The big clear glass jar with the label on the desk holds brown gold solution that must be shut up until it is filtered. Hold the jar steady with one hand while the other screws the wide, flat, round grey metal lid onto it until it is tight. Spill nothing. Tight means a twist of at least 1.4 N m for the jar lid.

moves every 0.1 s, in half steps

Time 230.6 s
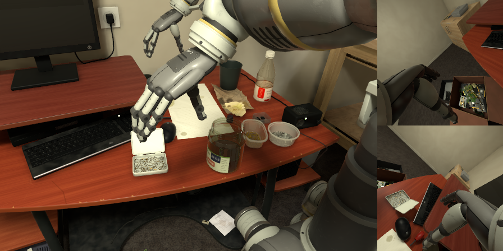C536 R485569437500600500407500462081t513490603i518589604m503590605r489590602l476588586e543458455 L494558331500600500593500537080t513510603i518411604m503411605r489410602l476412586e546500267

hold
Rt500499500i500502500
Rt500493497i500508496m500505498r500502499
Rt500486493i500514493m500511494r500508496l500504497
Rt499484489i500518488m500516490r500512493l499510493
Rt500487490i500514490m500515489r500517488l498515486
Rt500492492i500509492m500510491l498513488
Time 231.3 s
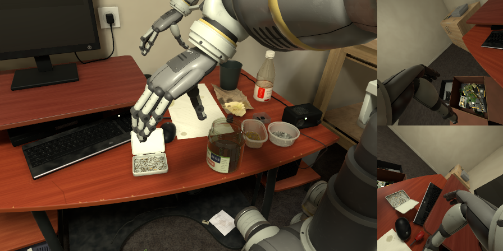C536 R485569437500600500407500462081t512473593i518605596m503605596r489603595l476596580e543458455 L494558331500600500593500537080t513510603i518411604m503411605r489410602l476412586e546500267

Ri500505494m500505495r500508493
Ri500505495
R500500500i500504495l499503496
Ri500501498 Lt500501500i500498500
Lt500507497i500492496m500495498r500498499
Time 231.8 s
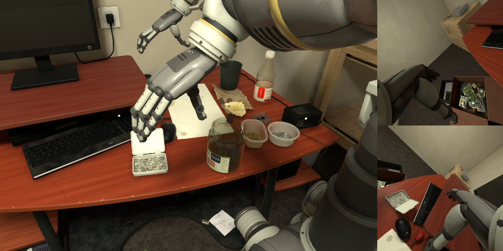C536 R485569438500600500407500462081t512469589i518611589m503610591r489611588l474604571e543458455 L494558331500600500593500537080t513510603i518411604m503411605r489410602l476412586e546500267

Lt500514493i500488493m500490494r500492496l499496497
Lt499517489i500483489m500483488r500488493l499491493
Lt500514489i500485489m500487491r500483488l498485486
Li500489491m500491493l499487488
Rl500501499 Li500493493m500494496r500492493
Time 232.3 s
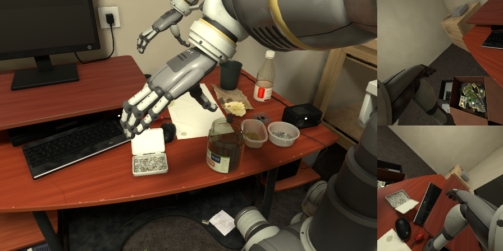C536 R485569438500600500407500462081t512469589i518610590m503610591r489611588l474605571e543458455 L494558331500600500593500537080t513530591i517394595m503393594r489392591l475400576e546500267

Lt500501498i500498497
Li500497495l499497496
R503502500 L501504502502502499500i500499497
R508504501499500496500 L501514509505504496500i500497496
R517506503500498490500e533520535 L503526518511506495500i500498498
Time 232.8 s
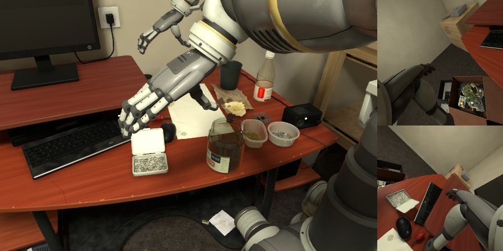C536 R486570438501600500407501462081t512469589i518610590m503610591r489611588l474605570e544458456 L494559332501600502593498536080t513531589i517391591m503389591r489389588l475396572e546500267

R526510506501498484500e562548566 L505540528519510492500
R535516504500498480500 L509550533522514489500i500500499
R541520502500496473500 L512556538526516488500
R546522502501494470500 L515558541531516488500
R547524503499496471500 L516556540531516488500
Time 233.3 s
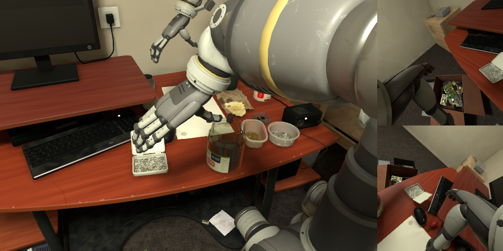C536 R496574439522598501411520459081t512469589i518610590m503610591r489611588l474605570e557471470 L497573342512597522596483522080t513531589i517390590m503389591r489389588l475396571e547512265

R541524510500500476500 L521552539532516489500
R530524518503508483500 L524550540534514493500
R519526526503516490500 L522548538534512493500
R507526534505522496500 L524546537534512495500
R498528541505526504500 L526542536535510497500
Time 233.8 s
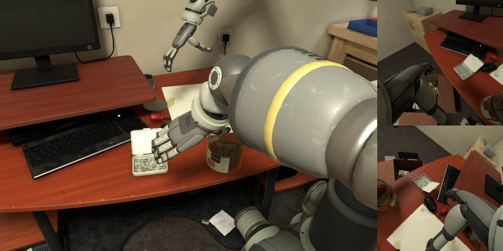C536 R504581444535594499411533469081t512469589i518610590m503610591r489611588l474605570e556473470 L504586353524584548596472502080t513531589i517390589m503389591r489389588l475396571e552528263

R493528542507528507500 L529540533535508497500
R493528542507528507500 L528538532536508499500
R494528539506528505500e467496485 L528536529536506499500
R495526538506528505500e497518507 L529532526534502500500
R496526542505530506500 L530530528537500503500
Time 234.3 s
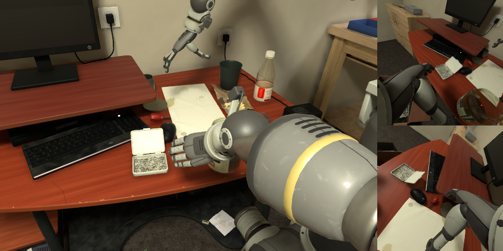C536 R502589455529596497405529495081t512469589i518610590m503610591r489611588l474605570e550472467 L512595363528564571595473487080t513531589i517390589m503389591r489389588l475396571e560542262

R494528544505530506500 L530532525537498503500
R492528540506528505500 L531532522535494504500
R492528540506528505500 L530532521535492507500
R492528540506530505500 L531532519535490507500
R493530542507530507500 L530532518533488508500
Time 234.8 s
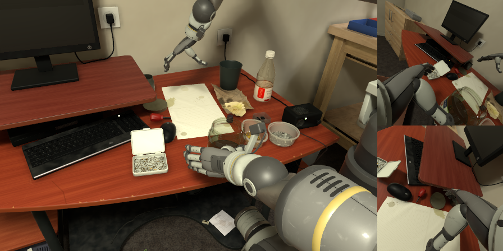C536 R500596466523597494405524523081t512469589i518610590m503610591r489611588l474605570e556484474 L520603369521538590597483484080t513531589i517390589m503389591r489389588l475396571e573558263

R492534543507526510500 L533534518531484509500
R488538548507522513500 L533536518531480509500
R484544553507518517500 L534538517529478509500
R480550554510514520500 L534538517526476508500
R476556549508510521500 L536542516521472509500
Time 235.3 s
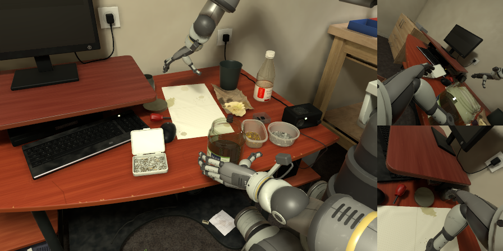C536 R496608480509600498410509542081t512469589i518610590m503610591r489611588l474605570e557497476 L528612374502513599600494499080t513531589i517390589m503389591r489389588l475396571e592575273

R475556540507506520500 L536540516519472509500
R475550528505504514500 L534536513515476507500
R477542512503502508500 L529528509510480507500
R484530502 L521520505506484505500
R492518499 L512510503504490502500
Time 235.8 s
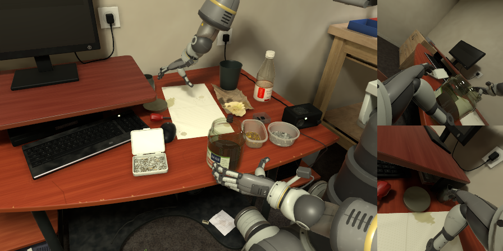C536 R489620486498600501411498545081t512469589i518610590m503610591r489611588l474605570e550509474 L536620377480501598598500520080t513531589i517390589m503389591r489389588l475396571e608583285

R497508500 L504504502
hold
L500500500
hold
L500502500
R500502500e496500498 Le496492505
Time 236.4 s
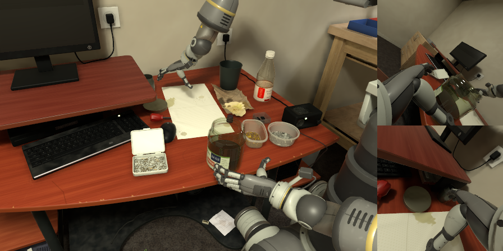C536 R489621486498600501411498545081t512469589i518610590m503610591r489611588l474605570e549509473 L536621377479500598598500521080t513531589i517390589m503389591r489389588l475396571e609584287

Re494500495 Le493482510
Re490498493 Le488472514
Re489496491 Le487470517
R499500498e491496491 L500500500e490472517
R500500500e495496494 Le492478513
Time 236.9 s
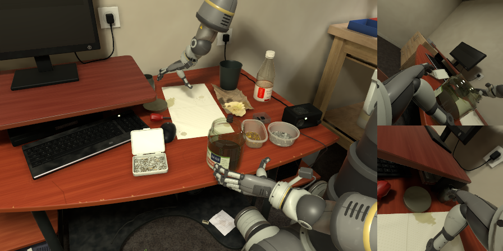C536 R489621486498600501411498545081t512469589i518610590m503610591r489611588l474605570e547509472 L536620377479500598598500521080t513531589i517390589m503389591r489389588l475396571e606577290

R500500500501500502500e500498497
R500500500e499498498
hold
hold
hold
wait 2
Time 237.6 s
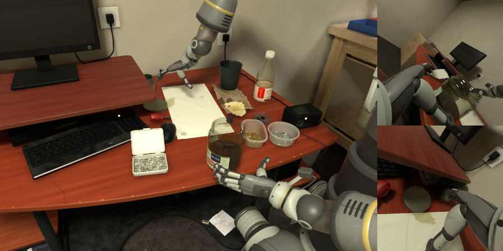C536 R489621486497600502411497545081t512469589i518610590m503610591r489611588l474605570e546508471 L536620377479500598598500521080t513531589i517390589m503389591r489389588l475396571e605576291

Re507502503
hold
Re511504505
hold
Re511504505
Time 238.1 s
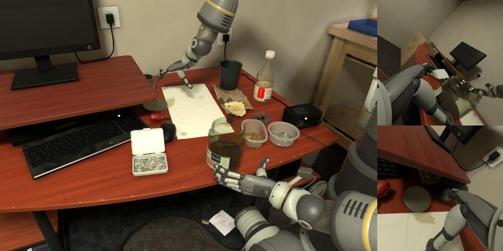C536 R489621486498600502411497545081t512469589i518610590m503610591r489611588l474605570e548509472 L536620377479500598598500521080t513531589i517390589m503389591r489389588l475396571e605576291

hold
hold
Re510504503
hold
Re514508505
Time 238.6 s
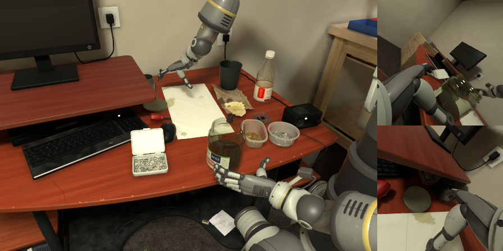C536 R489621486498600502411497545081t512469589i518610590m503610591r489611588l474605570e550510473 L536620377479500598598500521080t513531589i517390589m503389591r489389588l475396571e605576291

hold
Re512504503
Re515506504
Re519512506
hold
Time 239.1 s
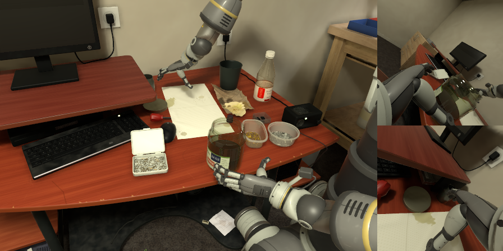C536 R489621486497600502411497545081t512469589i518610590m503610591r489611588l474605570e554512474 L536620378479500598598500521080t513531589i517390589m503389591r489389588l475396571e605576291

R499500498e515510504
Re521516505
Re528516505
Re525520504
Re527522503
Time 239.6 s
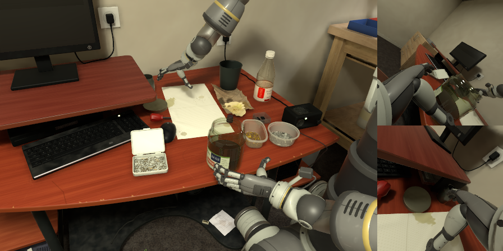C536 R489621486497600502411497545081t512469589i518610590m503610591r489611588l474605570e560516475 L536620378479500598598500521080t513531589i517390589m503389591r489389588l475396571e605576291

Re528524502
Re530528501
Re532530499
Re532532497
Re525524497
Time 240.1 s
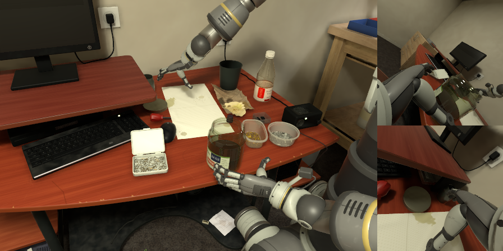C536 R489621486497600502411497545081t512469589i518610590m503610591r489611588l474605570e568523475 L536620377479500598598500521080t513531589i517390589m503389591r489389588l475396571e605576291

hold
hold
hold
R496504498i500499500 L498500504
R489510495t500501501i500498501m500499501r500499501l501499501 L497498510
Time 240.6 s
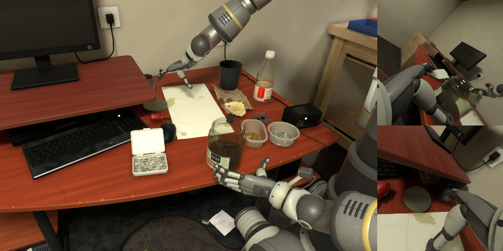C536 R489621486497600502411497545081t512469589i518610590m503610591r489611588l474605570e569525475 L536620378479500598598500521080t513531589i517390589m503389591r489389588l475396571e605576291

R480518492t500502502 L495498521
R472524488t500501501l500499501 L494498529
R465532486t500502501r500498502l500499502 L490498537
R459536485t500507505i500497502m500498501r500496503l501498503 L487498544
R456538483t500502502i500498502m500497503r500497502l500499501 L487498544
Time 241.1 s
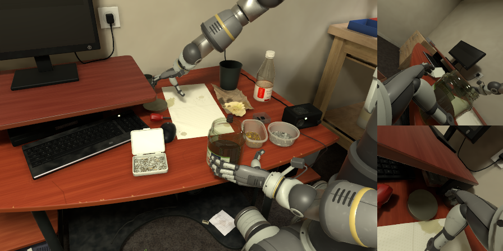C536 R481628483497600501411497545081t512472592i517608591m503609592r489608590l475603572e563534469 L534620386479500598598500521080t513531589i517390589m503389591r489389588l475396571e603577298

R457538482t500502503i500497503m500496504r500496503l501497503 L489498540
R460534482t500501501i500497503m500496504l501497503 L492498533
R465530486i500496504m500495504r500496503l501498502 L493498527
R473524490t500502501i500495503l500499501 L495500521
R481518491t500502502i500496503m500496502r500497502 L496500515t500499502i500502502m500503502r500502501l501502503
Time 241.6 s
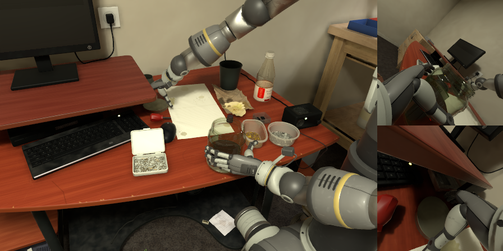C536 R471637478497600501411497545081t512475594i517602596m503602598r490603594l476598578e553545458 L531619395479500598598500521080t513531589i517390589m503389591r489389588l475396571e600577306

R489510495t500502502m500498501 L499500508t500495505i500505505m500506505r500505504l502505505
R496506498t500503502r500499501 L498500504500502500500i500504504m500506504l501505505
R498502501t500503502i500496502m500498501 Li500505504m500506504r500504504l501504504
Rt501500500i500499500m500500501 Li500507505m500506504r500504504l500503503
Rt501500500m500501500 Lt500498501r500505504l500503503
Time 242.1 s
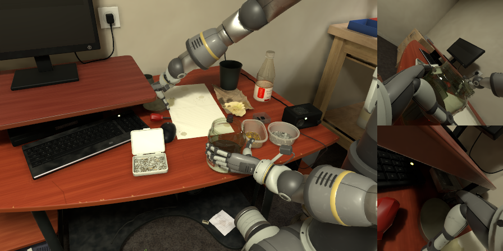C536 R469639478497600502411497545081t513479598i517598599m503600599r490601596l476597579e551546455 L531620396480500598598500520080t513526594i517397595m503397597r489395593l476402578e599576307

R500500500m500501500 Lt500497502i500501501m501500500r500506504l500504504
Lt500497502i500500499m500499499r500506504l500504504
Rt499500500 Lt500497502r500506503l500504503
Lt500497503r500501500l500499499
Rt500502501i500499501m500496502r500498501l500498502 Lt500496503r500499499
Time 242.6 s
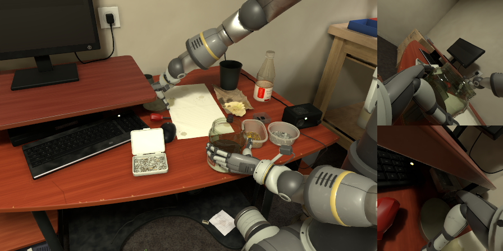C536 R469639478497600502411497545081t513479597i517599598m503601599r490601596l476597579e551546455 L531620396480500598598500520080t513521597i517398596m503397597r489401597l476407582e599576307

Rt500505503i500496503m500493504r500495504l500495504 Lt500496502i500499499
Rt500508505i500492505m500490505r500492505l500492506 Lt500496502
Rt500510505i500490506m500494503r500490505l500492506 Li500499499
Ri500494503m500495502r500494503l500496503 Li500498499
Rt500504502i500498501m500499500r500495501l500497502
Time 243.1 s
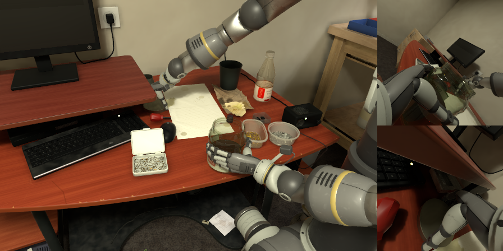C536 R469638478497600502411497545081t513485601i517592603m503593604r490591602l476588586e551546455 L531620396480500598598500520080t513517600i517396594m503397597r489400596l476404580e600576307

Rt500509503i500497501m500497500r500496501 Lt500499500i500498499
R500502500t500513504i500495501m500496500r500498501l500498501
Rr500498501 Lt500501500
Rm500496501 Lt500492502i500506503m500504501r500502501
Rr500498501 Lt500503498i500502501m500502501l500502502
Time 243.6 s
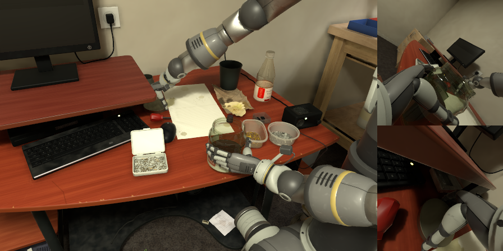C536 R469639478497600502411497545081t513486602i517592602m503593603r489590602l476585587e551546455 L531620396480500598598500520080t513515601i518396594m503398597r489400596l476404580e600576307

Rt499512503 Lt500503498i500504503m500504503r500505503l500505504
Lt500507497m500499500r500501500
Li500503503l500499499
Li500504503r500499499
Li500505503
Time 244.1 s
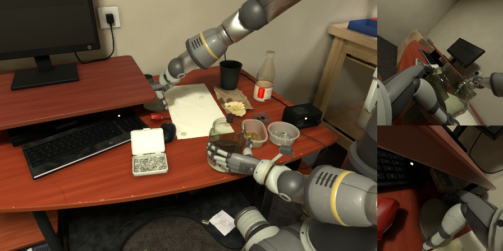C536 R469639478497600502411497545081t513487602i518592602m503593604r489590602l476585587e551546455 L531620396480500598598500520080t513521598i517400598m503398598r489401597l476406581e600576307

Lt500492503i500505502m500503501l500501500
Lt500479507i500510504m500506502r500502501l500501501
R500498500 Lt501468507i500516505m500509503r500503501l500502502
R501496502 Lt501471505i500517505m500508502r500503501
R508486504 Lt501472504i499518505m500508502r500503501
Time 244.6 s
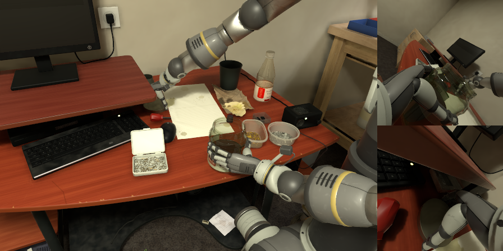C536 R469638478497600502411497545081t513487602i518592602m503593604r489590602l476585587e551546456 L531620395480500598598500520080t513513601i518402599m503402599r489402597l476407582e600576307

R515476507497498500500 Lt501472504
R529464513497496500500
R544456520500494500500
R558450522500490500500t499510503i500494502m501495501r501498500
R565446522500488500500
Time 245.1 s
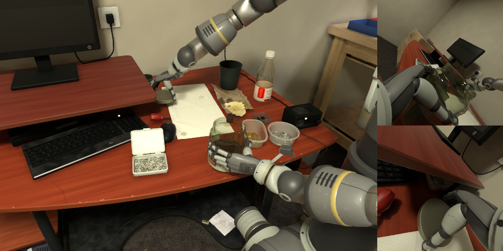C536 R479628482497600501409497541081t513486602i518592602m503593604r489590602l476585587e561534468 L531620396480500598598500520080t513513601i517403599m503402599r489403597l476408583e600576307

R564446513500484500500e541416550
R558452498500480500500
R549456479499474498500
R542458462499470498500
R532462455500468500500
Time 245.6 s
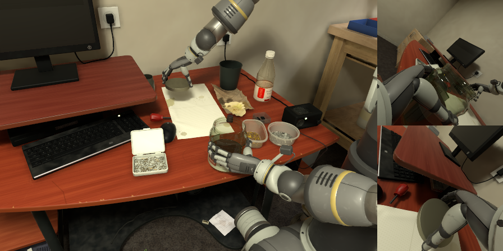C536 R493615479497600500402497521081t512486602i518591603m504593604r490590602l476585587e571515478 L531620396480500598598500520080t513514601i517403599m503403600r489403597l476408583e599576308

R524470458500472500500e534478510
R520476463500476500500e541500505
R519474462500476500500e556514502
R522470455500472500500e560522498
R524466448500466500500e561520496
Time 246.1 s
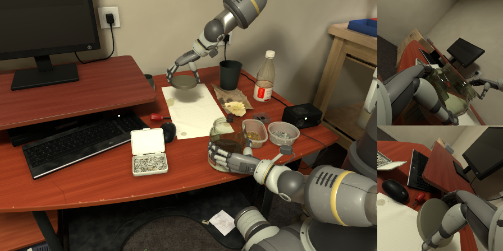C536 R499607467497600499400497496081t512486602i518591603m504593604r490590602l476585587e584515479 L531620396480500598598500520080t513514601i517403599m503403600r489403597l476408583e600576307

R528464443500462500500t501511503i499496502m500495501r500498501e555514495
R528462440500462500500e547514493
R529466437500462500500t501510503i499495502r500499500e540512494
R529474435500460500500e530510493
R532484432500460500500e526516491
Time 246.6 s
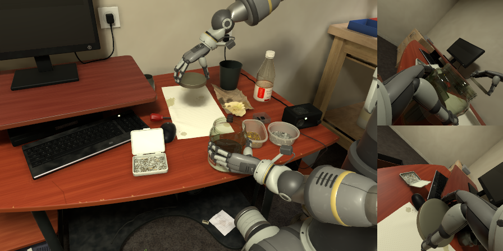C536 R507597451497600498408497462081t514486602i517592603m503593604r490590602l476585587e596519478 L531620396480500598598500520080t513514601i517403599m503403600r489403597l476408583e600576307

R533492429500462500500t499510503r500497501e523526488
R533498427500462500500e521534485
R533500427500462500500e517538483
R533500427500462500500e515542479
R533502427500462500500e511544477
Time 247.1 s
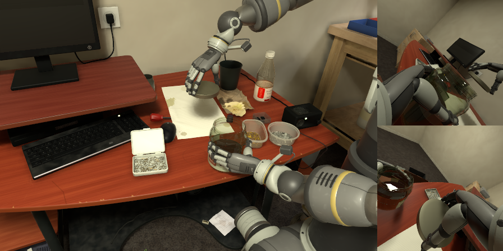C536 R516596431498600498427497431081t513486602i517592603m503592604r490590602l476585587e602528473 L531620396480500598598500520080t513514601i517403599m503403600r489403597l476408583e600576307

R532502428500462500500e510546476
R533502427499462498500e504546475
R533502427499462498500e491528487
R531504431500462500500
R529506435500462500500t498510503i500496501
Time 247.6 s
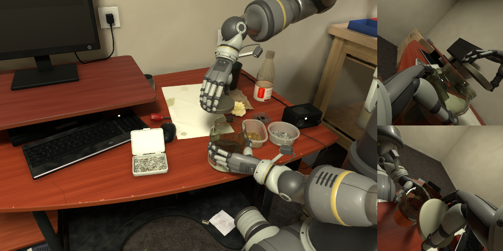C536 R525597411499600497456497410081t513486602i517592603m503592604r490590602l476585587e601537469 L531620396480500598598500520080t513514601i517403599m503403600r489403597l476408583e599576308

R527508438498464501500 Lt500472504i500517506r500502501
R524508448498466501500
R520508459500472500500
R512506472499480498500
R507504483499488498500 Li500518505r500503501
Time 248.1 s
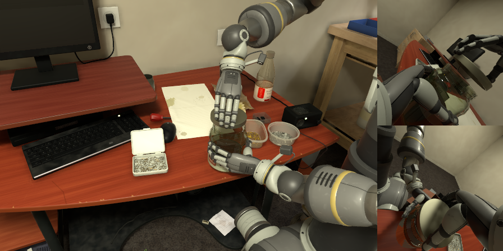C536 R531599398499600496483496402081t512485602i517591603m503592604r490590602l476585587e591537470 L531620396480500598598500520080t512514601i517403599m503403600r489403598l476408583e599576307

R503502493500494500500
R502502499
hold
hold
hold
R500504500
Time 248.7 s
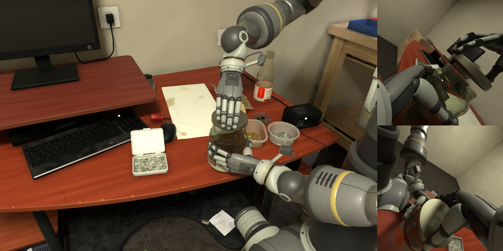C536 R531599397499600496486496401081t512485602i517591603m503592604r490590602l476585587e590538470 L531620395480500598598500520080t512514601i517403599m503403600r489404598l476408583e599576307

R501510502
R501512502
R501510502
R501510502
R500512500t500510503m500496501
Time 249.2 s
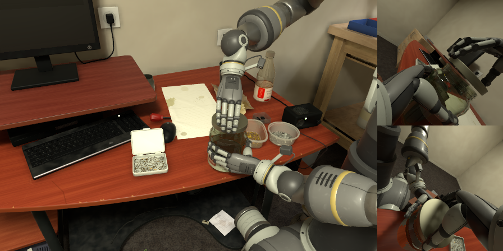C536 R532602398499600496486496401081t512485602i517591603m503592604r490590602l476585587e591538470 L531620395480500598598500520080t512514601i518403599m503403600r489404598l476408583e599576307

R500512500
R500510500
R500510500
R500512500 Lt501473504
R500512500
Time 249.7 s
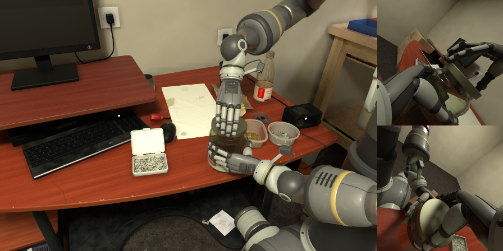C536 R531605398499600496486496401081t513486602i517591603m503593604r490590602l476585587e591540469 L531620395480500598598500520080t512514601i518403599m503403600r489404598l476408583e599576307

R501510502
R500506500i500498501r501499500
R500500500 L500500500
hold
hold
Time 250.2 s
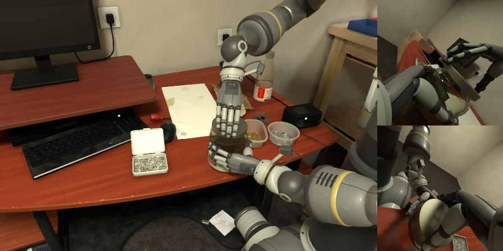C536 R532606398499600496486496401081t513485602i518591603m503592604r490589602l476585587e591540469 L531620395480500598598500520080t513514601i518403599m503403600r489404598l476408583e600576307

hold
hold
hold
hold
R499502498500512500500t499518505i499494502m500495501r500497501
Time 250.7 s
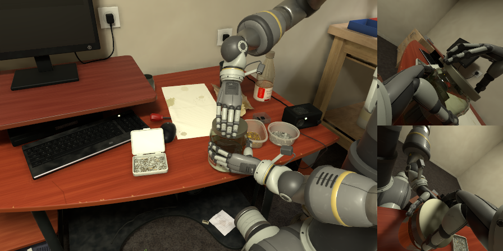C536 R532606398499600496486496401081t513485602i518591603m504592604r490589602l476585587e591540469 L531620395480500598598500520080t513514601i518403599m503403600r489404598l476408583e600576307

R498504497499532498500t499524505i499491502m500493501r500496501
R498506497499544498500 L498500501
R496506495499548498500i499492502
R495504496499548498500t500524505
R495504496499550498500r499497501
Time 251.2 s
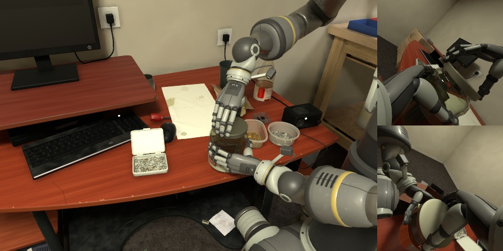C536 R531606397500600496451497413081t513485602i518590603m504591604r490589602l476585587e604546462 L531620395480500598598500520080t513514601i518403599m503403600r489404598l476408583e599576307

R495504496499550498500
R493506497500548500500 Lt500474504m500506501r501503502
R493506497500548500500
R493504497499550498500
R493504497499550498500 Lr500505502
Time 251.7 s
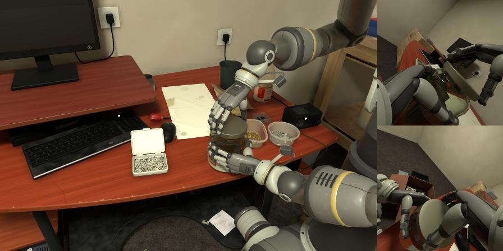C536 R531606396500600496418498443081t513485602i517589603m504591604r489589602l476585587e620556444 L531620395480500598598500520080t513514601i518403599m503403600r490404598l476408583e599576307

R493504497499548498500
R493504497499548498500
R493506497500548500500
R492506499500550500500
R492506499500550497500 Lt499472504i500521506m501509503r501505502l500504502
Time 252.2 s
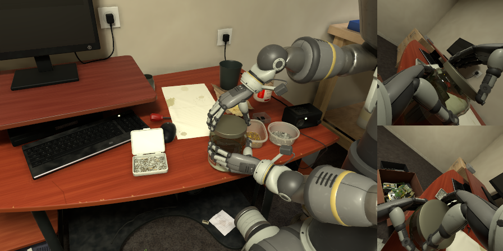C536 R530606396499600496401499483081t512485601i517589604m503591604r489588602l476585587e629564418 L531619396480500598598500520080t513514601i517403599m503403600r489404599l476408583e599576307

R492504499500548497500 Lt498470503
R492504499500548500500t503525505i500494502m499494501r501498501
R493506500500548500500 Ll500499500
R494506502499548498500t505525505i500495501
R494506502499538498500
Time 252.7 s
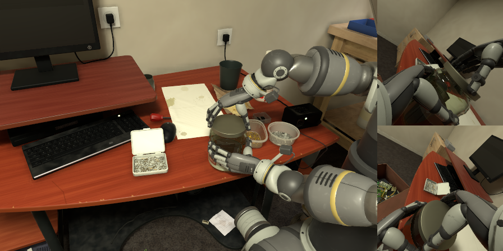C536 R529606396500600496404501526081t510485601i518588604m503590604r490590602l476585587e630566390 L531619396480500598598500520080t514514601i517404600m503403601r489404599l476410584e599576307

Rt507525505r499496501 Lt497471503l500502501
Rt502524505i498497501r499495501
Rt499523504r500494501
Rt498522504m500495501
R498504504503498500500t499510503i500499501m500498501r500498501
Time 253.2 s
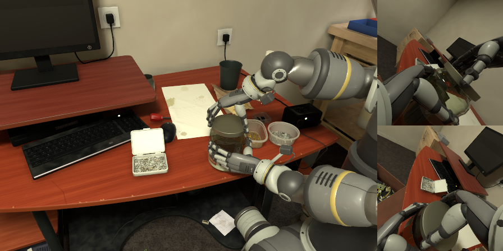C536 R528606396500600495406501533081t515487602i517587604m503590605r490590602l476585587e629565386 L531619396481500598598500519080t514514602i518404600m504404601r490404599l476411584e599576307

R499502506503492500500t501500500i501500500m500501500r500501500e503504532
R499500506501490502500l500501499e505504551
R498498504500490500500t499501500i500501499m500501499r500502499
R498496504500490500500t498501501m500502499l500502499e500502544 Lt496471503
R500494503500492500500t499500500i500503499m500502498r500502499l500503499e501500546
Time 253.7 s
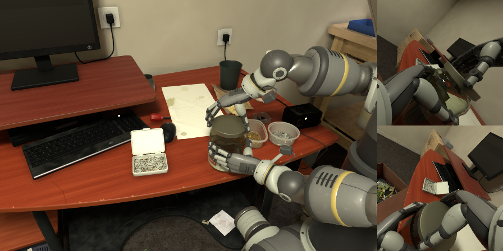C536 R528606396500600496403501525081t518484601i518588604m503591604r490592601l476587586e629566395 L531620395480500598598500520080t513514602i518404600m504404601r490404599l476411584e600576307

R500494503500478503500t498498499i500505499m500506497r500505497l500505497e496496594
R498496501500452503500t496496497i500509496m500509495r500507495l500508494e489488649
R500500503501434502500t495492495i500509495m500511493r500507495l500510491
R501502502500422503500t496493495i500507495m500510493r500508494l498512489
R500500500500408503500t499493494i500511492m500510492r500510493l498509491
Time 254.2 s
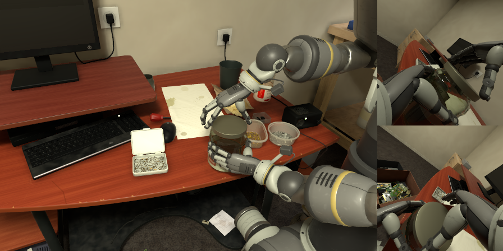C536 R528605396499600497402498479081t513476597i518597601m503604596r490601595l476598578e624561431 L531620395479500598598500521080t512514601i518404600m504403601r490404599l476410584e599576307

R500500500500402503500t500493494i500512491r500509494
R501500502500404503500t500494494i500511491r500507495l499503496e385416652
R500500500500404503500i500508492e369412619 Lt498471503m500508501l500502501
R499498498500400503500i500506494e345402600
R498498501500400503500i500504495l500503497e338404570
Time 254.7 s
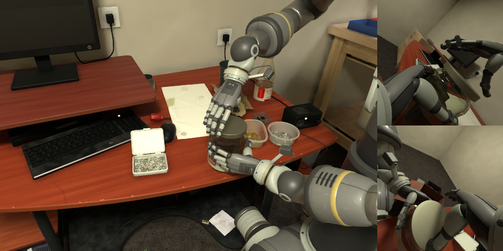C536 R528605396500600497457497410081t512469589i518610591m503610591r490611588l475602574e591538469 L531620395479500598598500521080t512514601i518404600m504403601r490404599l476411584e599576308

R498500501500400503500i500500498e357432531
R498500501500400503500i500499500l499503496
R498498501498400504500
R500498500498426504500
R502498499498466501500 Lt499471503m500508502r500504501l500503502
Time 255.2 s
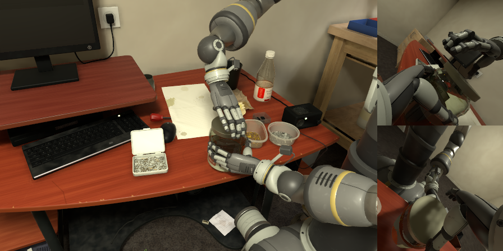C536 R528605396499600496541497409081t512469589i518610590m503611591r490611588l474606569e564531471 L531620395480500598598500520080t512514601i518404600m504403600r490404599l476411584e599576307

hold
R500500500
Ri500499501r500499501l500500501
R506506505499500498500t500503502i500498501m500499501r500497502l501498503
R515514514496498495500t500505503i500496502m500498501r500495504l502496505
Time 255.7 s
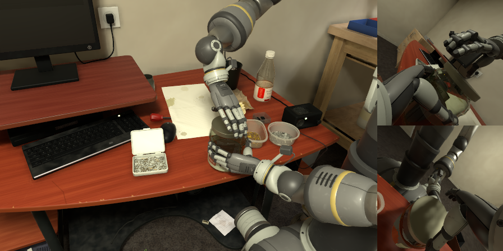C536 R529605397500600496544496410081t512469589i518609590m503610591r490610589l474605570e564531471 L531620396480500598598500520080t512514602i518404600m504403601r490404599l476411585e599576307

R517520517495498494500t500501501i500498502m500499501r500498501l501499502
R513520511496498495500t500502503i500497503m500496504r500496503l501497503
R505514504t500502502i500497503r500495504l501495505
Rt500503503i500495504m500495504 Lt500472504i499522506r500503501l501504502
Rt500503502i500495504m500495504r500497502
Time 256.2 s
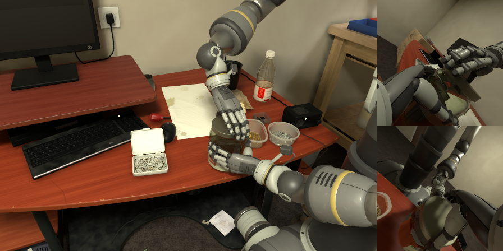C536 R531609399503600493545492411081t513473593i517604595m503605595r490603594l476597579e566533470 L531620396480500598598500520080t512514601i518404600m504404601r490404599l476411585e599576307

Rt500502501i500498501m500499500r500497502l499500500
Rt500503501i500499500m500500499l500501499
Rt500506504i500496502m500497501r500495503l500498501
Rt500505503i500497502m500497502 Lt500470504i500520505m500506501l500502501
hold
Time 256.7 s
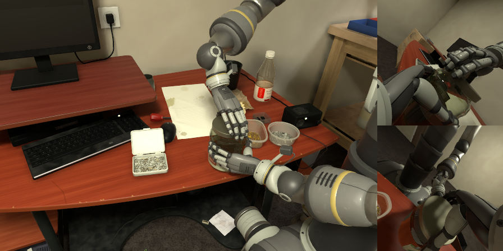C536 R531609399503600493545493411081t513478597i517599598m503601598r490598598l477592582e566533470 L531620396480500598598500520080t513515601i518405601m504404601r490405599l477412585e599576307

Ri500499501
Rt499503501i500497501m500498501r500498502l499501499
Rt500504502i500496502m500497502r500497502l499500500
Rt500506503i500496502m500496502
Rt500500501i500500501m500499502r499498501l500495503
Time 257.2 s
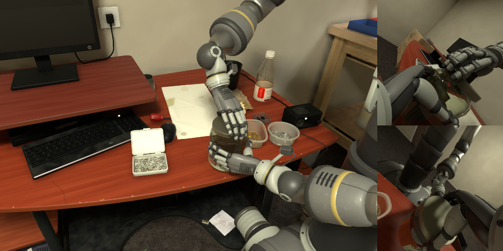C536 R531609399503600493545492411081t513484599i517595600m503598600r490594600l477590584e566533470 L531620395480500598598500520080t513515601i518405601m504404601r490405599l476412585e599576307

Rt500502502i500498502m500497503r499495502l500493504
Rt500496499i500503499m500494505r500492502l500492504
Rm500490504r500490501l500497502
Rm500489502r500502500
Rm500494500
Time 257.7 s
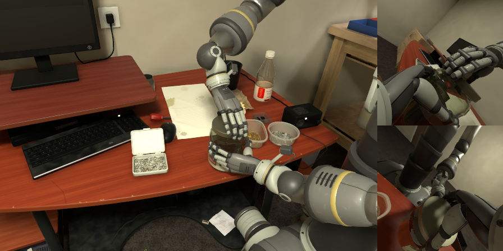C536 R531609399503600493545492411081t513480599i517598599m503590605r489589601l477581589e566533470 L531620396480500598598500520080t513515601i518405601m504404601r490405599l476412585e599576307

Rt500516505i500491504m500497501r500499501l500505497
Rt500529506i500484505m501493501r501497501
Rt501536505i500481505m501488502r501496501
Rt500531503i499483504m501484501r501492502l500504498 Li499519505m500505501r499501501l500503502
R500502500499500498500r501493502
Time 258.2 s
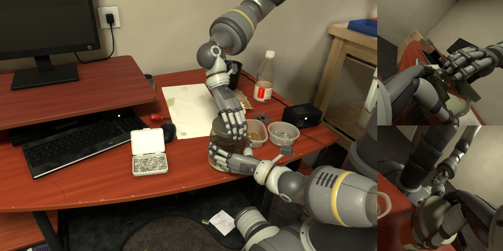C536 R531609399503600494545493411081t513490602i518593601m503592604r489591602l477587586e566533470 L531620395480500598598500520080t513515601i518405600m504404601r489405599l476412585e600576307

Ri499483504
Rt499528502l500499501 Lr500503501l500504502
hold
hold
hold
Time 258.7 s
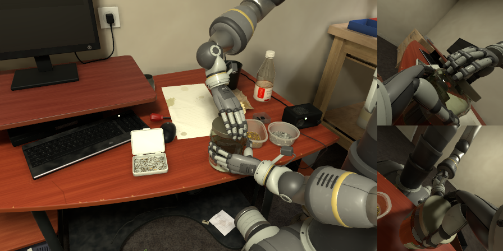C536 R531608399503600494545493411081t514491603i518595601m503593604r489592602l477588586e565532470 L531620395480500598598500520080t514515601i518405600m504404601r489405599l477412585e600576307

Rt498527502i498481505m501481502r501491502l500499501
hold
hold
Rt497526502r502491502l500499500
hold
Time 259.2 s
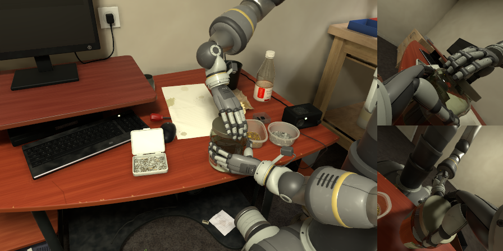C536 R531608399503600494545493411081t514490603i518595601m503594604r489592601l477584588e565532470 L531620395480500598598501520080t514515601i518405600m504404601r489405599l477412585e600576307

Lt497470504r501502500
Rt496526502i499480505l499503499
hold
R503506500t495525502m501480502 Lt496470504r501500500
R503512500l500499500
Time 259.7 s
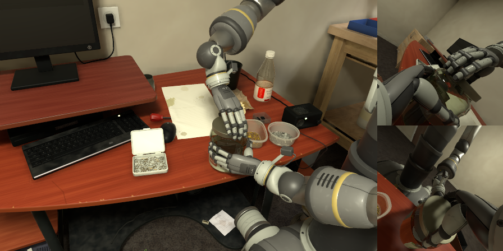C536 R531608399503600494545493411081t513490603i518595601m503594604r489592601l476586587e565532471 L531620395480500598598500520080t514515601i518405600m504404601r490405599l477412585e600576307

R503516500t495525502l500501499
R501518502
R501518502498502497500t500532501i499482505m501486502r501494502l500504498
R503518500498514497500
R504518502498526497500
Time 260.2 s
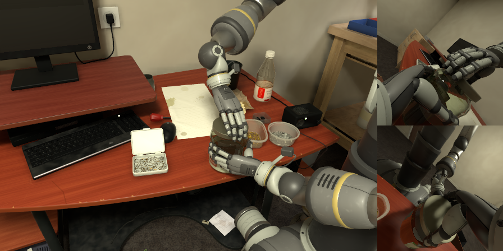C536 R531609399502600495540494408081t511492603i520596600m504595604r489593601l476589585e566532471 L531620394480500598598500520080t513515601i518405601m504404601r490404599l477412585e600576307

R504518502498532497500l500498501
R504518499496534498500
R504518499496536498500 Lt497469504i500519505r499501500l500504502
R504518499495538496500l500501499
R504516499496538498500
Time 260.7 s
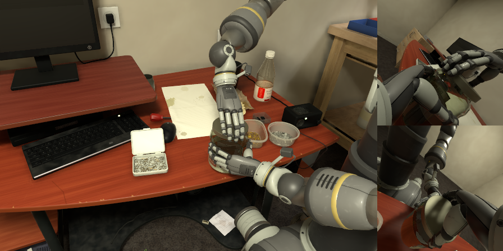C536 R532609399501600494513494401081t503494602i522596600m507596603r490595600l476588585e571529473 L531620394481500598598500519080t512515601i518405601m504404601r490404598l476412585e599576306

R503516498496536498500
R502518499496530498500t509529502i495481505l500501499
R502516499496524498500
R502516499496520498500 Lt499468504r499500500
R500516500496520498500
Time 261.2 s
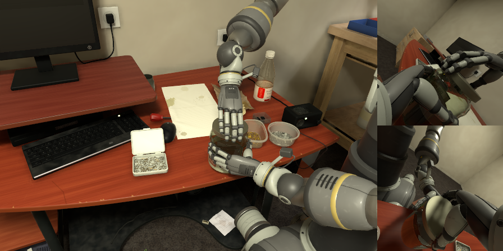C536 R533609398499600494497494400081t496494601i524594601m508596603r490596600l476589584e575528474 L531620394482500598598500518080t512515601i518405601m504404601r489404598l476412585e598576306

R500516500498520497500
R499516498498520497500
R499516498497520500500r500491503
R500516500497520500500
R500516500498522497500
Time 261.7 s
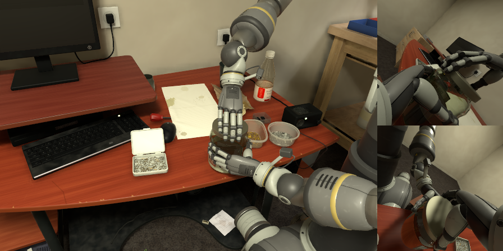C536 R533609398499600494488494401081t494494600i525594601m508596603r490596600l476589584e578528475 L531620394482500598598500518080t512515601i518405600m504404601r489404598l476412585e598576306

R500518500498522497500 Li499519505m500504500r501500500l500505503
R500518500499522498500
R498516501499522498500 Lr501503501
R498516501498522497500
R497516500499522498500 Li499518505r500502501l500506503
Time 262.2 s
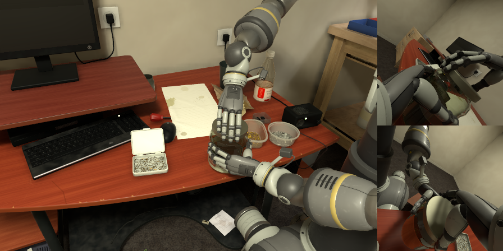C536 R533609398499600494479494403081t492494600i525593601m509596603r491597600l476589584e581529474 L531620394482500598598500518080t512515601i518405601m504404600r490405598l476412586e598576306

R498518501499522498500t518528504r499491503
R498518501497522500500
R498516501499522498500
R498516501499522498500
R496518501498524497500
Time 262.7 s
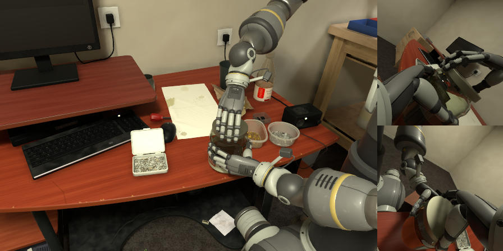C536 R533609398498600494470493405081t491495599i526593601m509596603r491597599l476589584e585531474 L531620394482500598598500518080t512515601i517405600m504404600r489405599l476412586e598576306

R496518501498524497500 Lt500469504r500503501
R496516501499522498500
R497518502499522498500
R498518501499522498500
R498516501499522498500
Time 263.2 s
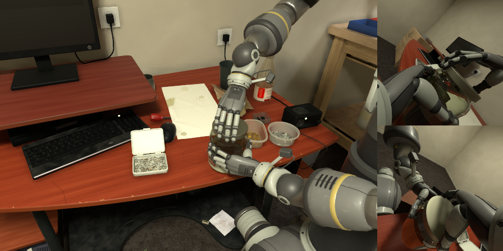C536 R533609397497600494461493408081t488495598i526593601m511596603r489596600l476589584e591534472 L531620394483500598598501517080t513515601i517405600m504404600r489405599l476412586e598576306

hold
hold
R498516501499514498500t520526506i493484505m494484503r500493502
R498516501499512498500t510512505i496493503m497493502r500496501
R498514501t501500500i499500500m499500500r500501500
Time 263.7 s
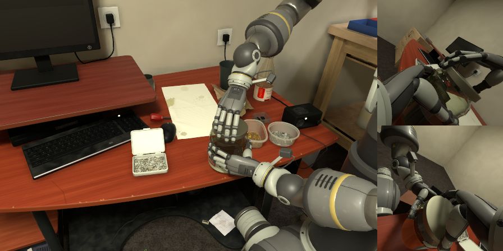C536 R533609397497600494459493409081t486495597i528594601m511597603r490596599l476589584e592535471 L531620394483500598598501517080t513515601i517404600m504404600r489405599l476412586e598576305

R498512501499508498500t501500501i499500500m499500500l500501500
R498508501499504498500t502499501m500500499r500501500l500501499 Lt499477504i500513504m500503501l501504502
R501504502499498498500i499500500m500501499r500501499l500502499 Lt499492502i500504502m500501500r500501500l500501501
R501502502499496498500t504502503i499501499m500502499r500502498l500502498 Lt500501500i500499500m500499500r500499500l499500500
R500500500499494498500t507499503i499506496m499505497r500505496l500505496 L499498506r500499500l499499499
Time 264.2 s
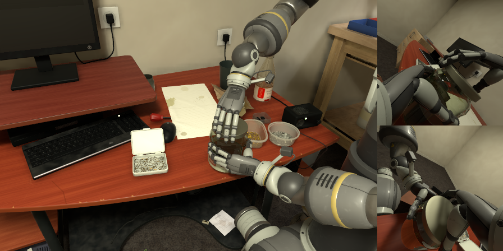C536 R533610398498600493461493408081t485489596i527596599m511599602r490599598l476591583e591534472 L531620395480500598598501520080t513517600i518402600m504403600r489404598l476411585e599576306

R500498500499494498500t516493502i495511492m496506495r500506495l500508494 Lt500501499i500500499m500499499r500499499
R502496499500494500500t525488499i494512491m495507493r500506495l499510492 Lr500499499l500499499
R502492499500496500500t527484494i494508494m495508493r500507494l499508493 L502500503t500501498i500497497m500497497r500497498l500497498
R500488500t516486491i496504497m497507494r500507494l499505495 Lt500506495i500493495m500493495r500493495l500492494
R501486502t505493493m498504496l499503496 Lt500511491i500491493m500489492r500489493l499485486
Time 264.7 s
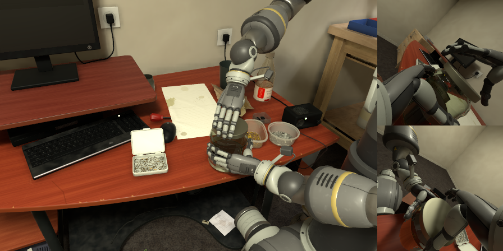C536 R533607398498600493465493407081t515470591i519609590m505610592r489609589l475603573e588532473 L531620395480500598598500520080t513522597i518398596m504398596r489398595l476406581e600576307

R501484502t498497497l499503496 L502500496t500511491i500490493m500490494r500489492l498486486
R500482500i499501500 L505500489l498492491
R500478500m499500500 L506502481
R500472500 L509502471
R500464500 L512500459
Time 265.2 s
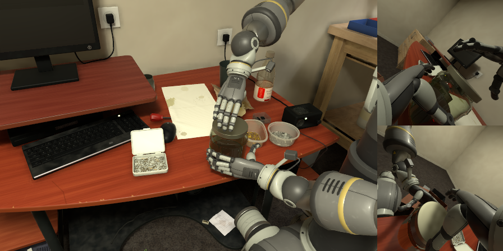C536 R533601398498600493464493407081t512468589i518610590m503611591r489611588l474605570e588528475 L533620390480500598598500520080t513531589i518390590m504390591r489389588l474395570e601576303

R499456498e507484507 L515500449
R499454498e518494502 L518500440
R500454500e529504496 L519500437
R501454502e533512491 L519500444
R500456500e530516491 L516500454
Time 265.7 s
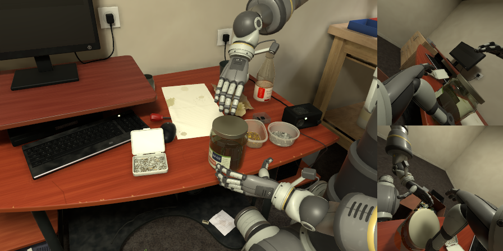C536 R533588398498600493464493407081t512468589i518610590m503611591r489611588l474605569e594527475 L538620375480500598598500520080t513531589i518390590m504390591r489389588l474395570e606575289

R500466500e522516489 L509500469
R498478501e514512492 L504502485
R498488501e506506495 L502500496
Re502502499 L502500499
hold
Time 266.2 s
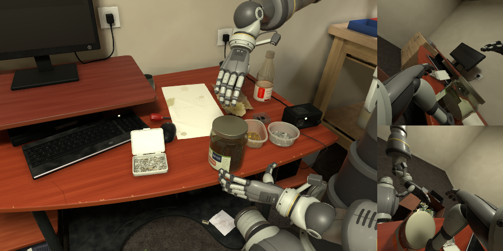C536 R533584398498600493464493407081t512468589i518610590m503611591r489611588l474605569e598530473 L539620371480500598598500520080t513531589i518390590m504390591r489389588l474395570e607575285

hold
hold
hold
hold
hold
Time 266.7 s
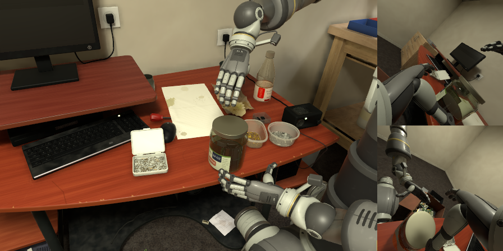C536 R533584398498600493464493407081t512468589i518610590m503611591r489611588l474605569e598530473 L539620372480500598598500520080t513531589i518390590m504390591r489389588l474395570e607575285

hold
hold
hold
hold
hold
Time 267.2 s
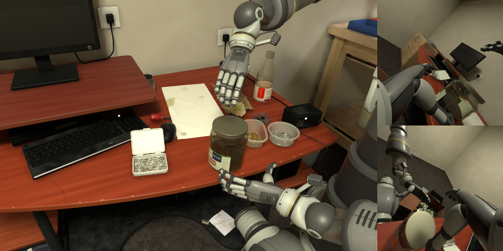C536 R533584398498600493464493407081t512468589i518610590m503611591r489611588l474605569e598530473 L539620372480500598598500520080t513531589i518390590m504390591r489389588l474395570e607575285

done
